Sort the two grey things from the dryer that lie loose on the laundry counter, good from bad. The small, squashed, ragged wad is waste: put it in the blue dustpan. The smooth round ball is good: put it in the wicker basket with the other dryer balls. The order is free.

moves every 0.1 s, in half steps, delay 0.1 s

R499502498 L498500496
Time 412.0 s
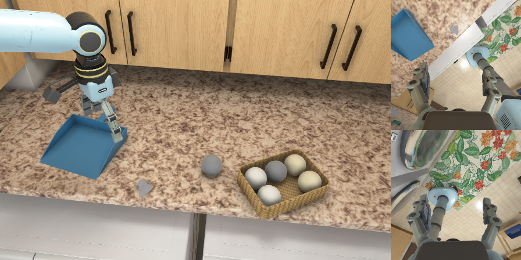C542 R585714271500600500562500422104e526684223 L452627391501600500562500422104e387556347

L499500498
L497500503501500497500
L493500510502502495500
L490498517503504492500
L486496528506504489500
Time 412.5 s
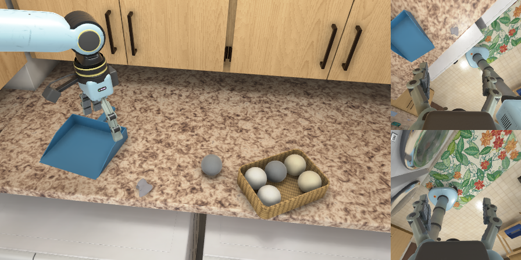C542 R585714271500600500562500422104e526684223 L451627393503600501561499421104e385558348

L485496535507504486500
L481498541509504485500
L478500549510506483500
L476504554511506480500
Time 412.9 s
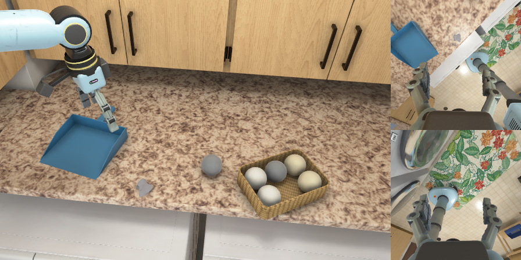C542 R585714271500600500562500422104e526684223 L448626401514599505558496419104e376567351

L474508560511506480500
L473516562513506479500
L474524564514506478500
L478532564514506476500
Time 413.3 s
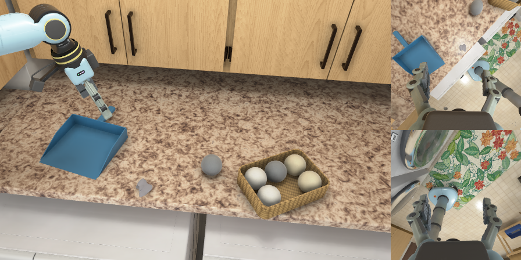C542 R585714271500600500562500422104e526684223 L444628413527596511554494416104e369580354

L483542565512506477500
L493554562513504479500
L504564557513506479500e512618521
L516572552511506480500e525620522
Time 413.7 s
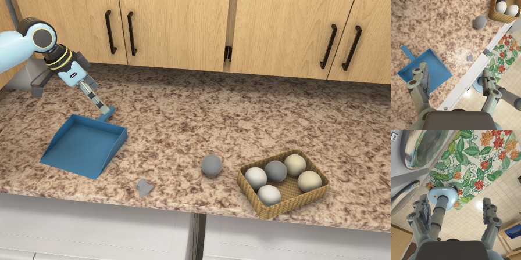C542 R585714271500600500562500422104e526684223 L441637429545587518549492413104e366610359

L530578548510506483500
L543582542510506487500
L556584536509508490500
L568582531508508494500
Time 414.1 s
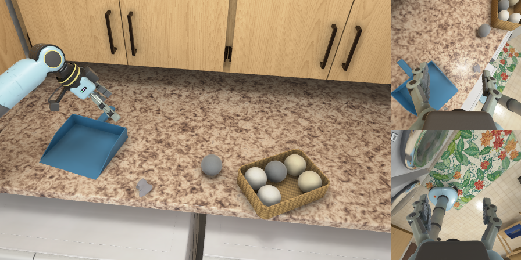C542 R585714271500600500562500422104e526684223 L448653439556580520543492410104e377635363

L579578524506508499500
L590572515505510506500
L598562504505512511500
L608548491502514514500
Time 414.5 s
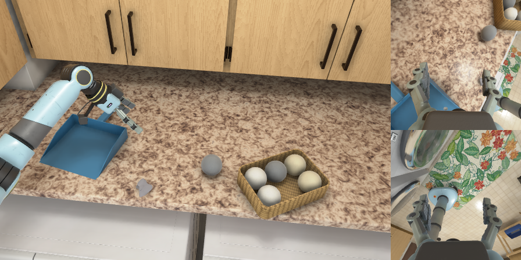C542 R585714271500600500562500422104e526684223 L465669444557580518536495407104e401649365

L612534481501518517500
L616518470501520517500
L613506463502520519500
L607496455502522519500
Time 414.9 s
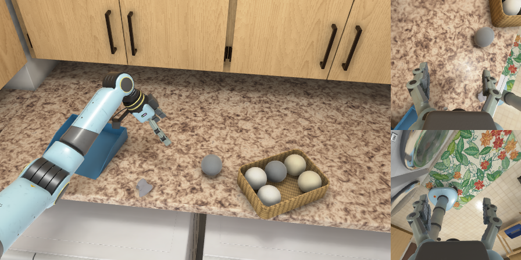C542 R585714271500600500562500422104e526684223 L488675440550586511523499403104e428649364

L599486452503522516500
L586480453503520516500
L573478457504518514500
L561478460503516512500
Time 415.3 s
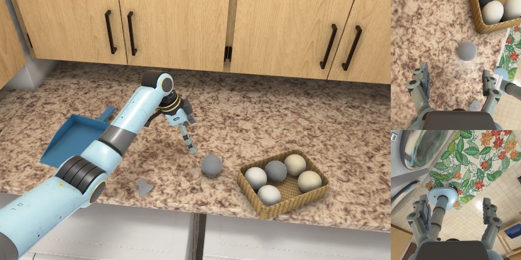C542 R585714271500600500562500422104e526684223 L508672431540591506508503400104e446643361

L546480466502514510500
L534484474501510508500
L520490482502506505500
hold
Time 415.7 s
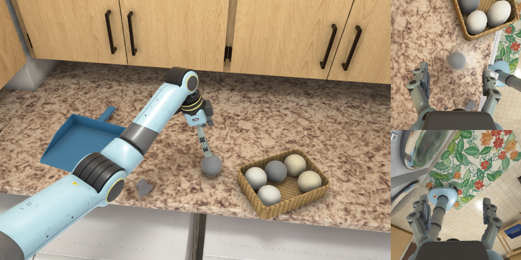C542 R585714271500600500562500422104e526684223 L518668425534594504499504400104e454639359

hold
hold
hold
hold
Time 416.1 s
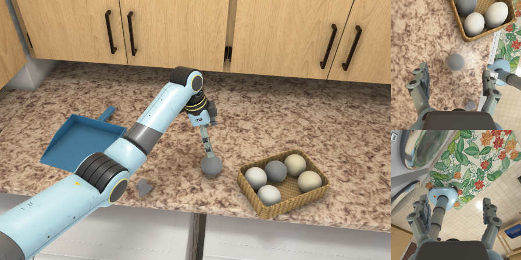C542 R585714271500600500562500422104e526684223 L518668424534594504499505400104e454639359

hold
hold
L498500495
hold
hold
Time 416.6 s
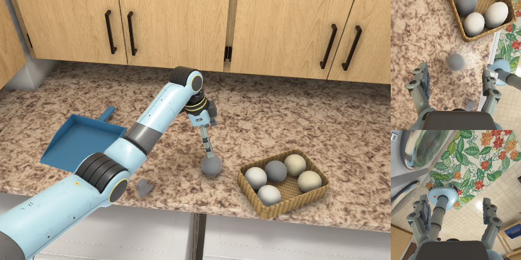C542 R585714271500600500562500422104e526684223 L518668424534594504499505400104e454639359

hold
L499526498
L500554500500502500500
L500580500
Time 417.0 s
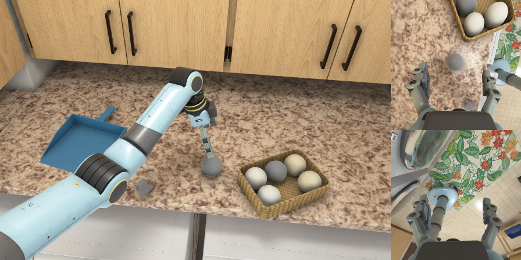C542 R585714271500600500562500422104e526684223 L518671424534594504498505400104e454641358

L501586502
L503584501
L506570499
L505554498
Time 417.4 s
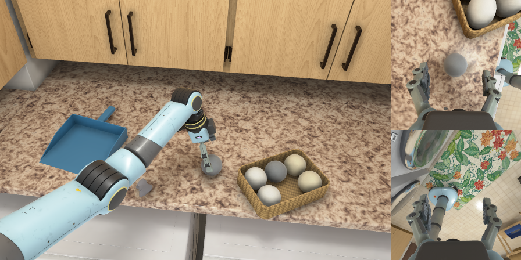C542 R585714271500600500562500422104e526684223 L519686425534594503498505400104e454643357

L505542498
L504530498
L502520499
L499512498
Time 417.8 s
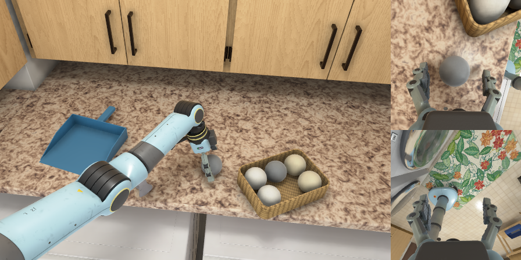C542 R585714271500600500562500422104e526684223 L520696425534594504498505400104e455643356

L499504498
hold
L499498498500500500460
L499500498500500500460
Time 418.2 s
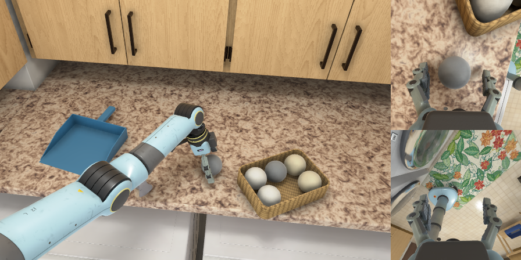C542 R585714271500600500562500422104e526684223 L520697425534594504498505400104e455643356

L499500498500500500460
L497502499500500500461
hold
hold
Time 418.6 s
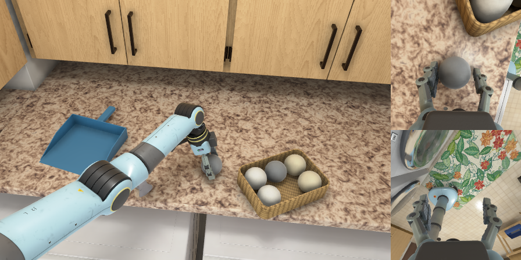C542 R585714271500600500562500422104e526684223 L520697425534594504498505400067e456642356

hold
hold
hold
hold
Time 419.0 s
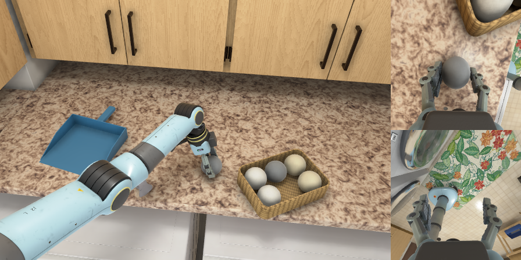C542 R585714271500600500562500422104e526684223 L520697425534594504498505400059e456642356

hold
hold
L499480498502500499500
L501460497504502498500
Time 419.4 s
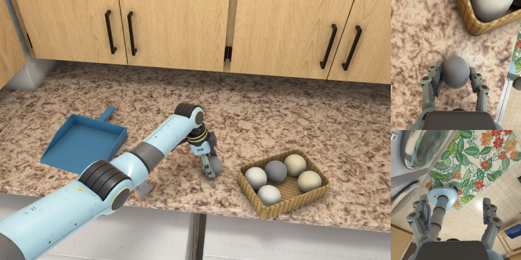C542 R585714271500600500562500422104e526684223 L520697425534594504498505400056e455643356

L502442499507504497500
L505436496509508496500
L526430489515510493500
L551432477517514490500
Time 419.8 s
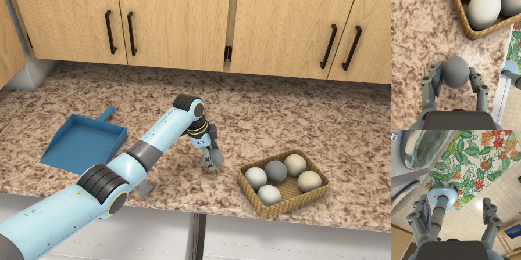C542 R585714271500600500562500422104e526684223 L521685425536593508494511401056e454646356

L573442467520516491500
L586454462523516492500
L591462459525516491500
L591468457525516491500
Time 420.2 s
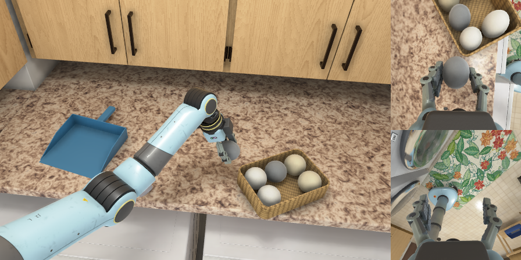C542 R585714271500600500562500422104e526684223 L537673418543588518485526405056e462647350

L592474457526516490500
L594482456526516490500
L594494456527516492500
L594504456525514493500
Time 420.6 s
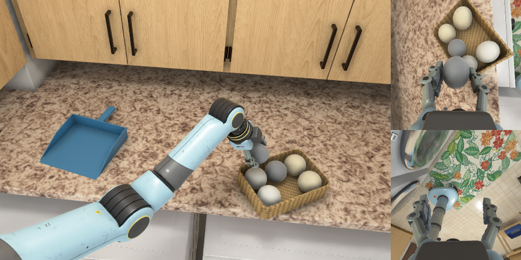C542 R585714271500600500562500422104e526684223 L556668410551581528476544414056e471647341

L591518457525514493500
L581528462525512493500
L563534470522510495500
L544530476518508496500
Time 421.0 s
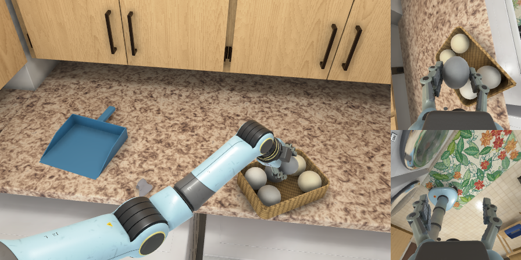C542 R585714271500600500562500422104e526684223 L573671402556574536471558424056e477646334

L523518488
hold
hold
hold
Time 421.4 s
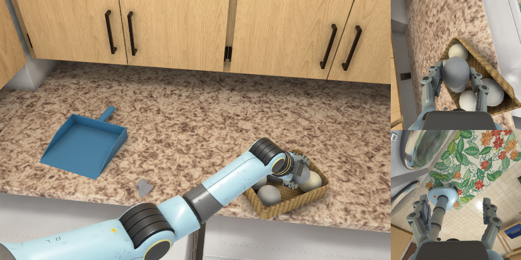C542 R585714271500600500562500422104e526684223 L579675399559571540470565430056e480646331

hold
hold
hold
L497502499
hold
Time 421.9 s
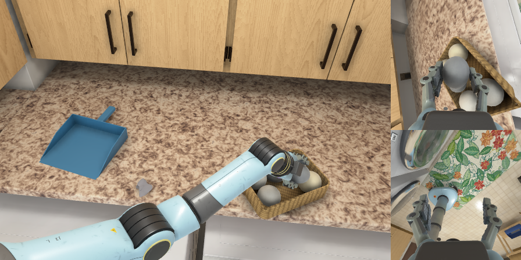C542 R585714271500600500562500422104e526684223 L579675400559571540470564430056e480646331

hold
L497500499
hold
L497516499
L499542498
L499562498
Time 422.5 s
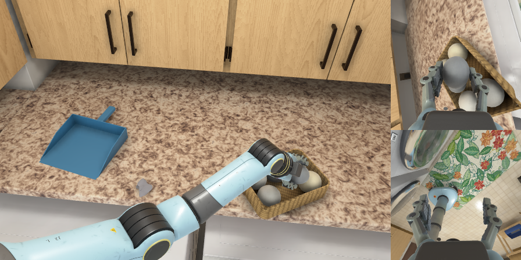C542 R585714271500600500562500422104e526684223 L579679400559571540470564430056e479646331

L499560498
L497548499
L497536497
L497524497
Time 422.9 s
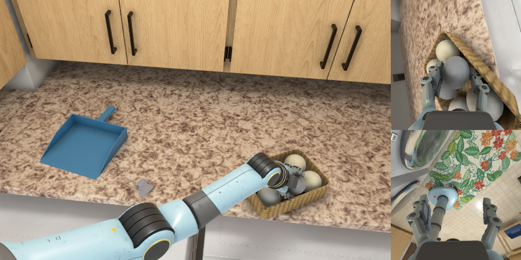C542 R585714271500600500562500422104e526684223 L579689400559571540470564430056e479646332

hold
hold
hold
hold
L497500499500500500513
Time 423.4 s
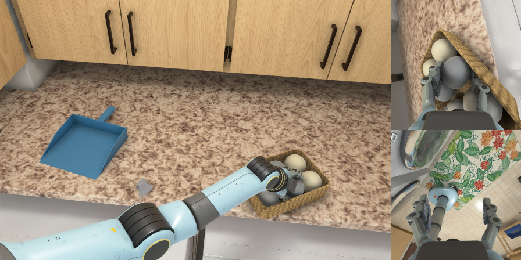C542 R585714271500600500562500422104e526684223 L579691400559571540470564430056e479646332

hold
hold
hold
hold
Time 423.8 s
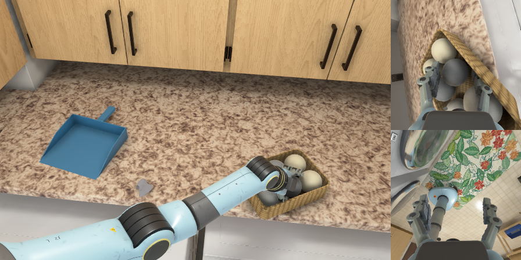C542 R585714271500600500562500422104e526684223 L579691400559571540470564430069e479646332

hold
hold
L496496495
L490490491
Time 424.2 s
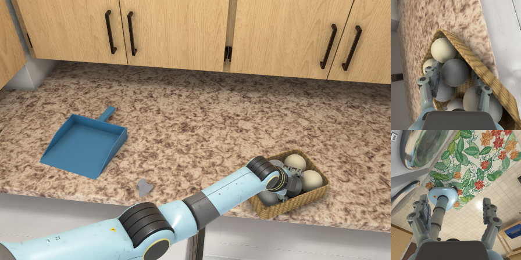C542 R585714271500600500562500422104e526684223 L579690400559571540470564430069e479647331

L484480488
L476470486501502502500
L462456488500504504500
L445446494500506509509
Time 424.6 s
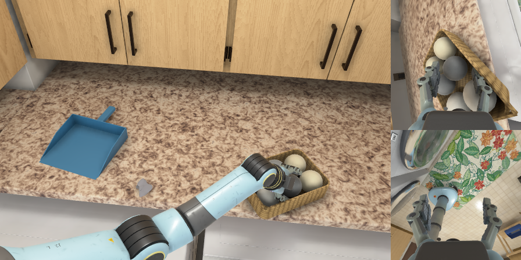C542 R585714271500600500562500422104e526684223 L574684397558572539468564430069e475656329

L418452502500508515500
L395470510500510520500
R497500499 L380486512497512523500
L379488513497514523500
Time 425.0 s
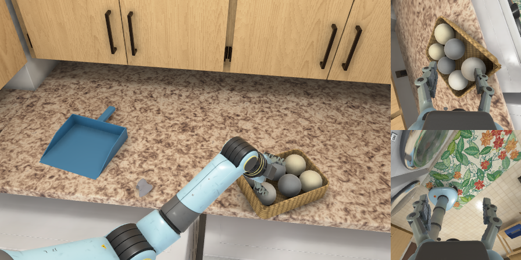C542 R585714271500600500562500422104e526684223 L554677398551578535456559433078e467664331

L380488512497514523500
L380490512495514524500
L380490512495514524500
L379490513495514524500
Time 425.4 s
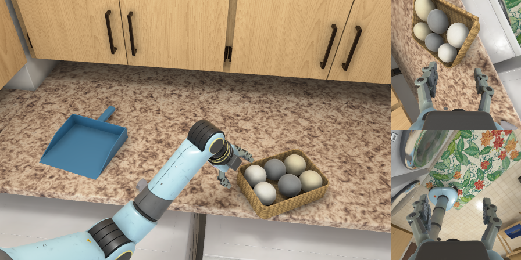C542 R585714271500600500562500422104e526684223 L533675401543585530442551436078e457668337

L378492511495516522500
L379496513495516522500
L379504513493516523500
L378512511493516523500
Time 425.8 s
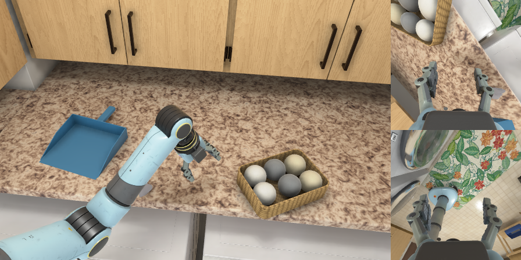C542 R585714271500600500562500422104e526684223 L505674404531592523427538443078e438669348

L380522510492516521500
L380528512492516521500
L384534510492516521500
L390538509493514518500
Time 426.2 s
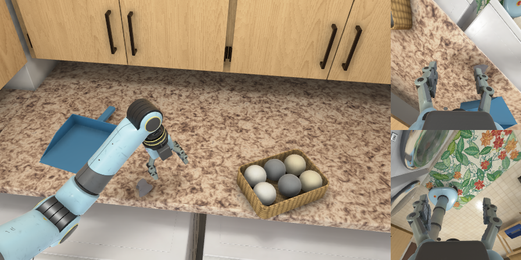C542 R585714271500600500562500422104e526684223 L481679406519597515416524451078e418668354

L411538507494512516500
L432530504494510511500
L463518501496506506500
L487506499
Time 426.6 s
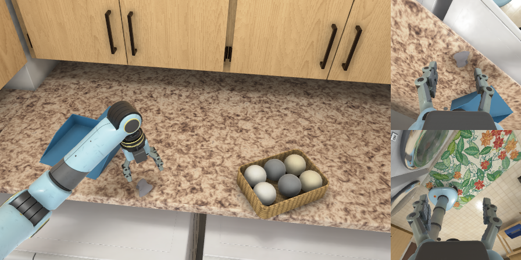C542 R585714271500600500562500422104e526684223 L467685408512599511411515456078e405665355

hold
hold
hold
hold
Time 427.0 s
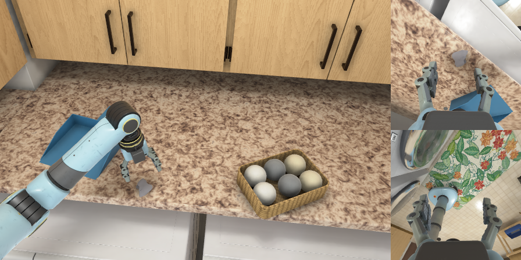C542 R585714271500600500562500422104e526684223 L467686408511599510411515456078e405665355

L497524497495500502500
L497548497487500506500
L498560496484500507500
L499558494485500507500
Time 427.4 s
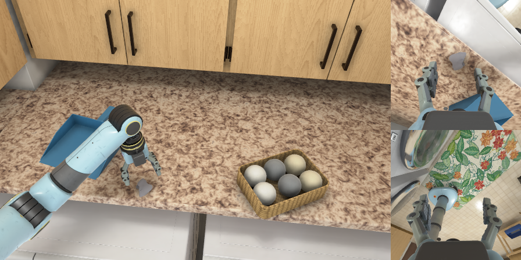C542 R585714271500600500562500422104e526684223 L467692408509600504411510456078e407667354

L498550495489500505500
L498540495491500504500
L498530495493500503500
L500522496495500504500
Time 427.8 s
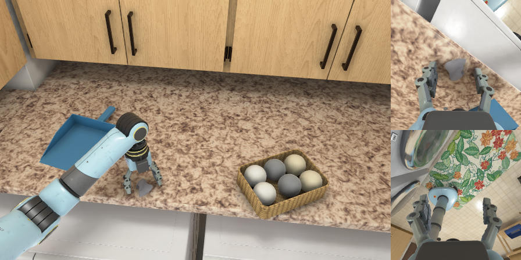C542 R585714271500600500562500422104e526684223 L467702407505600495411502455078e412669352

L499512498
hold
hold
L498500496
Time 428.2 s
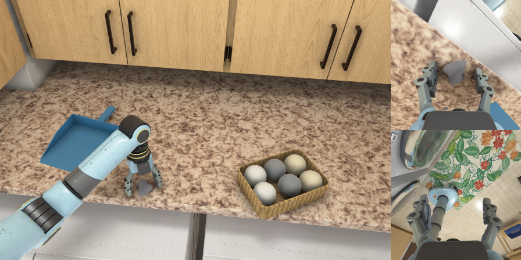C542 R585714271500600500562500422104e526684223 L467704407504600494411501455078e413670352

L498500496500500500460
L499502498500500500460
L499502498500500500460
L498502496500500500460
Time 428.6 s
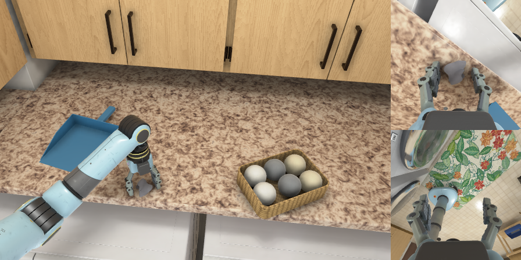C542 R585714271500600500562500422104e526684223 L467703407504600495411501455057e413669352

L496504495500500500460
L494504496498500501490
L495504498498500501490
L497504499498500501490
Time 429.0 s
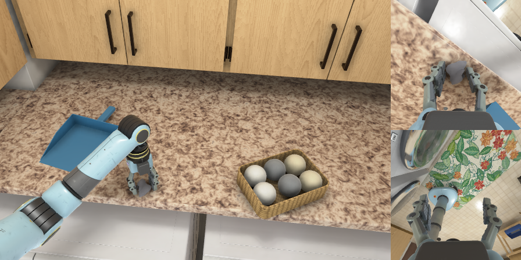C542 R585714271500600500562500422104e526684223 L467703407504600495410501456046e413670352

L499504498498500501490
L497504497498500501490
L497506497500500500490
L496506495500498500490
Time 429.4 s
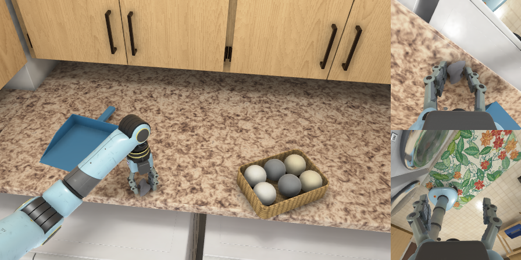C542 R585714271500600500562500422104e526684223 L467703407505600495410502456039e413669352

L496504495499498503490
L497504497499500503490
L497506497498500501490
L497506497498500501490
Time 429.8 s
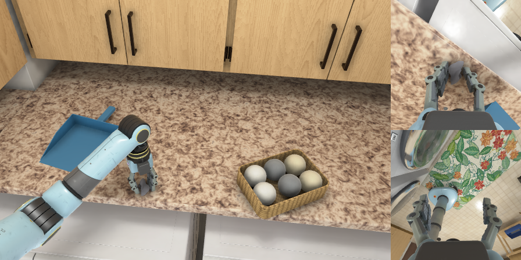C542 R585714271500600500562500422104e526684223 L467703407504600495410502456033e413669352

L495502498500500500490
L496482500504500500490
L492460506509500500490
L478450521511500500490
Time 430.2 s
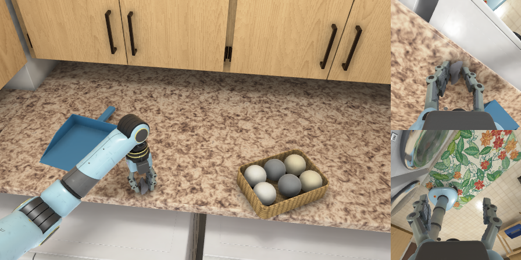C542 R585714271500600500562500422104e526684223 L466699408504600498410503456028e411669353

L458454534510500498490
L439458549508502499490
L428460559507502501500
L421462564
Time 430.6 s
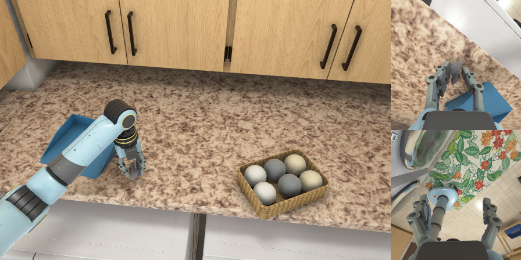C542 R585714271500600500562500422104e526684223 L455690417505600504410506457026e402661358

L419464564503502503500
L417466565502502504500
L417470565499504503500
L417480565497502503500
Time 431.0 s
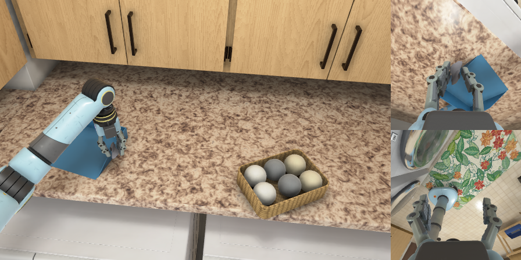C542 R585714271500600500562500422104e526684223 L439683431503600504409505458026e397651363

L417488565496502506500
L426496559496502506490
L439502549
L454508534500502504500
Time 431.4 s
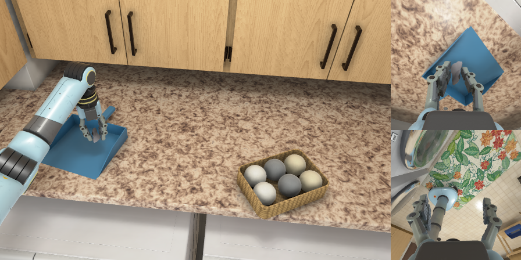C542 R585714271500600500562500422104e526684223 L423681445501600500409501459025e403642368

L468508521
L484506509499502503500
hold
hold
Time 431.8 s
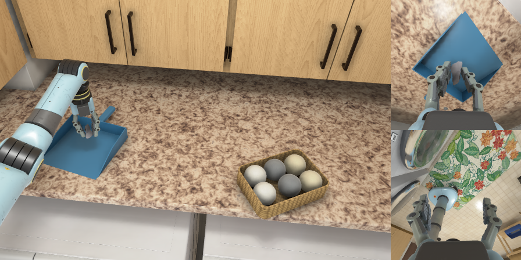C542 R585714271500600500562500422104e526684223 L419682448500600499408500460024e406638370

L501500497
L499504498
L499524498502500499500
L500548500
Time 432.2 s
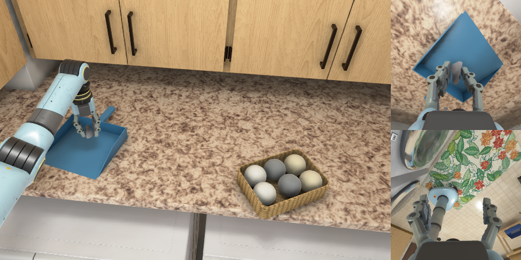C542 R585714271500600500562500422104e526684223 L419683448500600500408500460024e406638370

L500562500
L499562498
L499552498
L499542498
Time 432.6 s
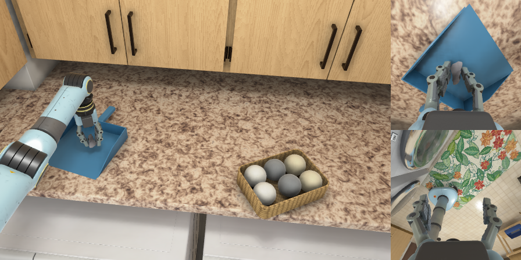C542 R585714271500600500562500422104e526684223 L419697448500600500408500460024e408641369

L499530498
L498524496
L498514496
hold
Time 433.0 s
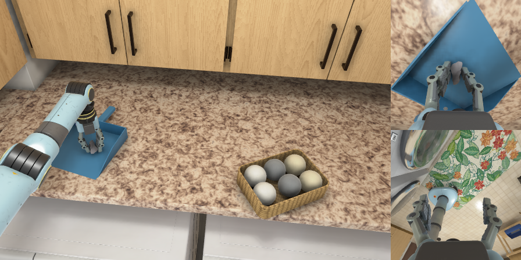C542 R585714271500600500562500422104e526684223 L419702448500600500408500460024e409642369

hold
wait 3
L502498499
hold
hold
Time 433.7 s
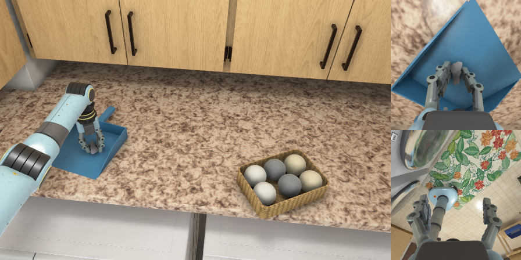C542 R585714271500600500562500422104e526684223 L419701448500600500408500460024e409642369

hold
L498500496500500500531
hold
hold
hold
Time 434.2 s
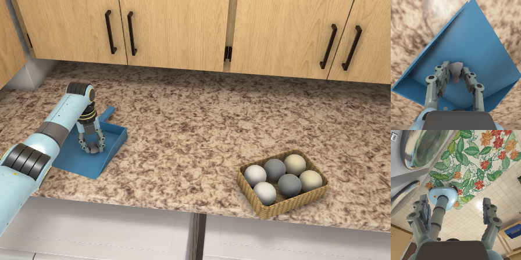C542 R585714271500600500562500422104e526684223 L419701448500600500408500460040e409642369

hold
hold
L499498498
L499478498
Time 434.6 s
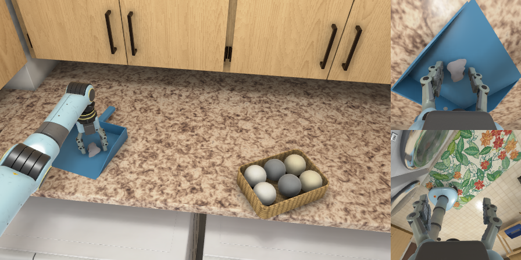C542 R585714271500600500562500422104e526684223 L419701448500600500408500460056e409642369

L499458498
L498446490
L498446481
L497444469
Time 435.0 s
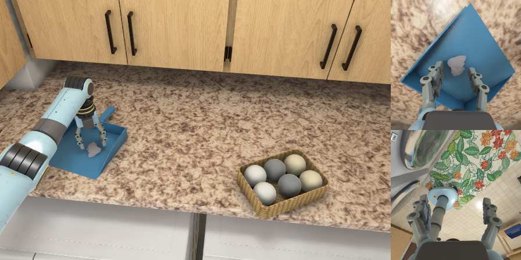C542 R585714271500600500562500422104e526684223 L419692447500600500408500460056e404642368

L498442455500500500540
L497434444500500500540
L496430438499500498540
L496438443497500499540
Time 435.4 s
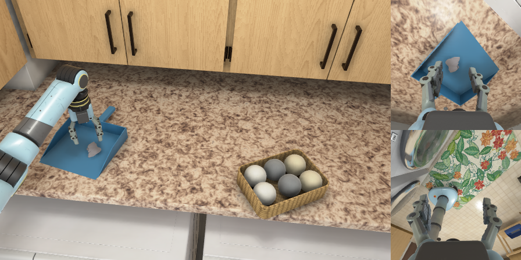C542 R585714271500600500562500422104e526684223 L419680439499600502408500460068e389643365

L499452452497500499530
L500474471
hold
hold
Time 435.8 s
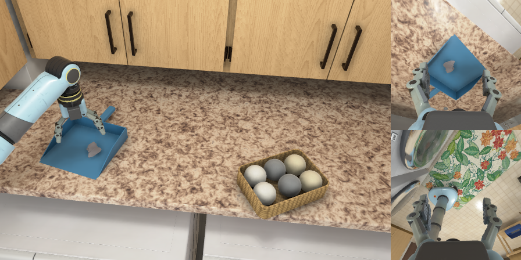C542 R585714271500600500562500422104e526684223 L419671431500600501408500461104e382639363

hold
hold
hold
L498500495
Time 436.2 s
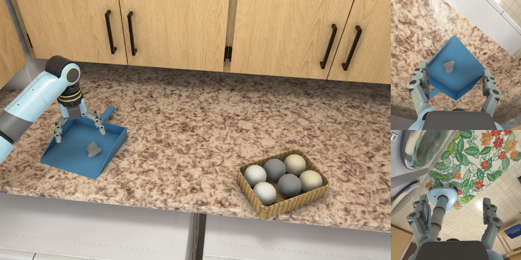C542 R585714271500600500562500422104e526684223 L419671431500600500408500460104e382639363

hold
hold
L498500496
hold
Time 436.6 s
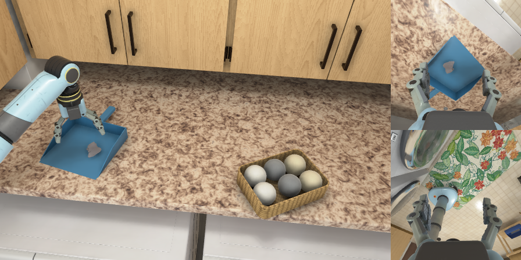C542 R585714271500600500562500422104e526684223 L419671431500600500408500460104e381639363

hold
hold
hold
hold
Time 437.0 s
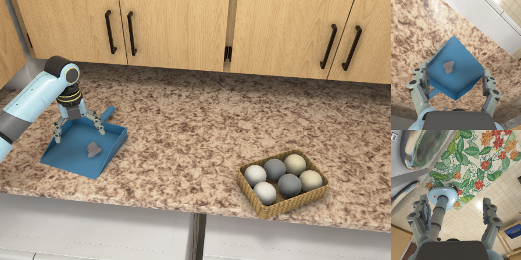C542 R585714271500600500562500422104e526684223 L419671431500600500408500460104e381639363

hold
hold
hold
hold
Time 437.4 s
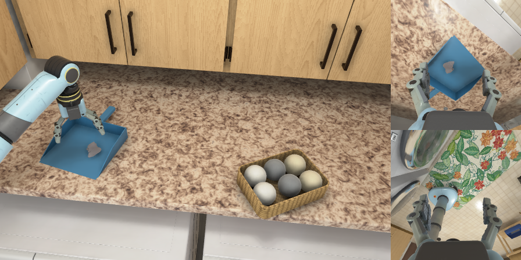C542 R585714271500600500562500422104e526684223 L419671431500600500408500460104e381639363

done
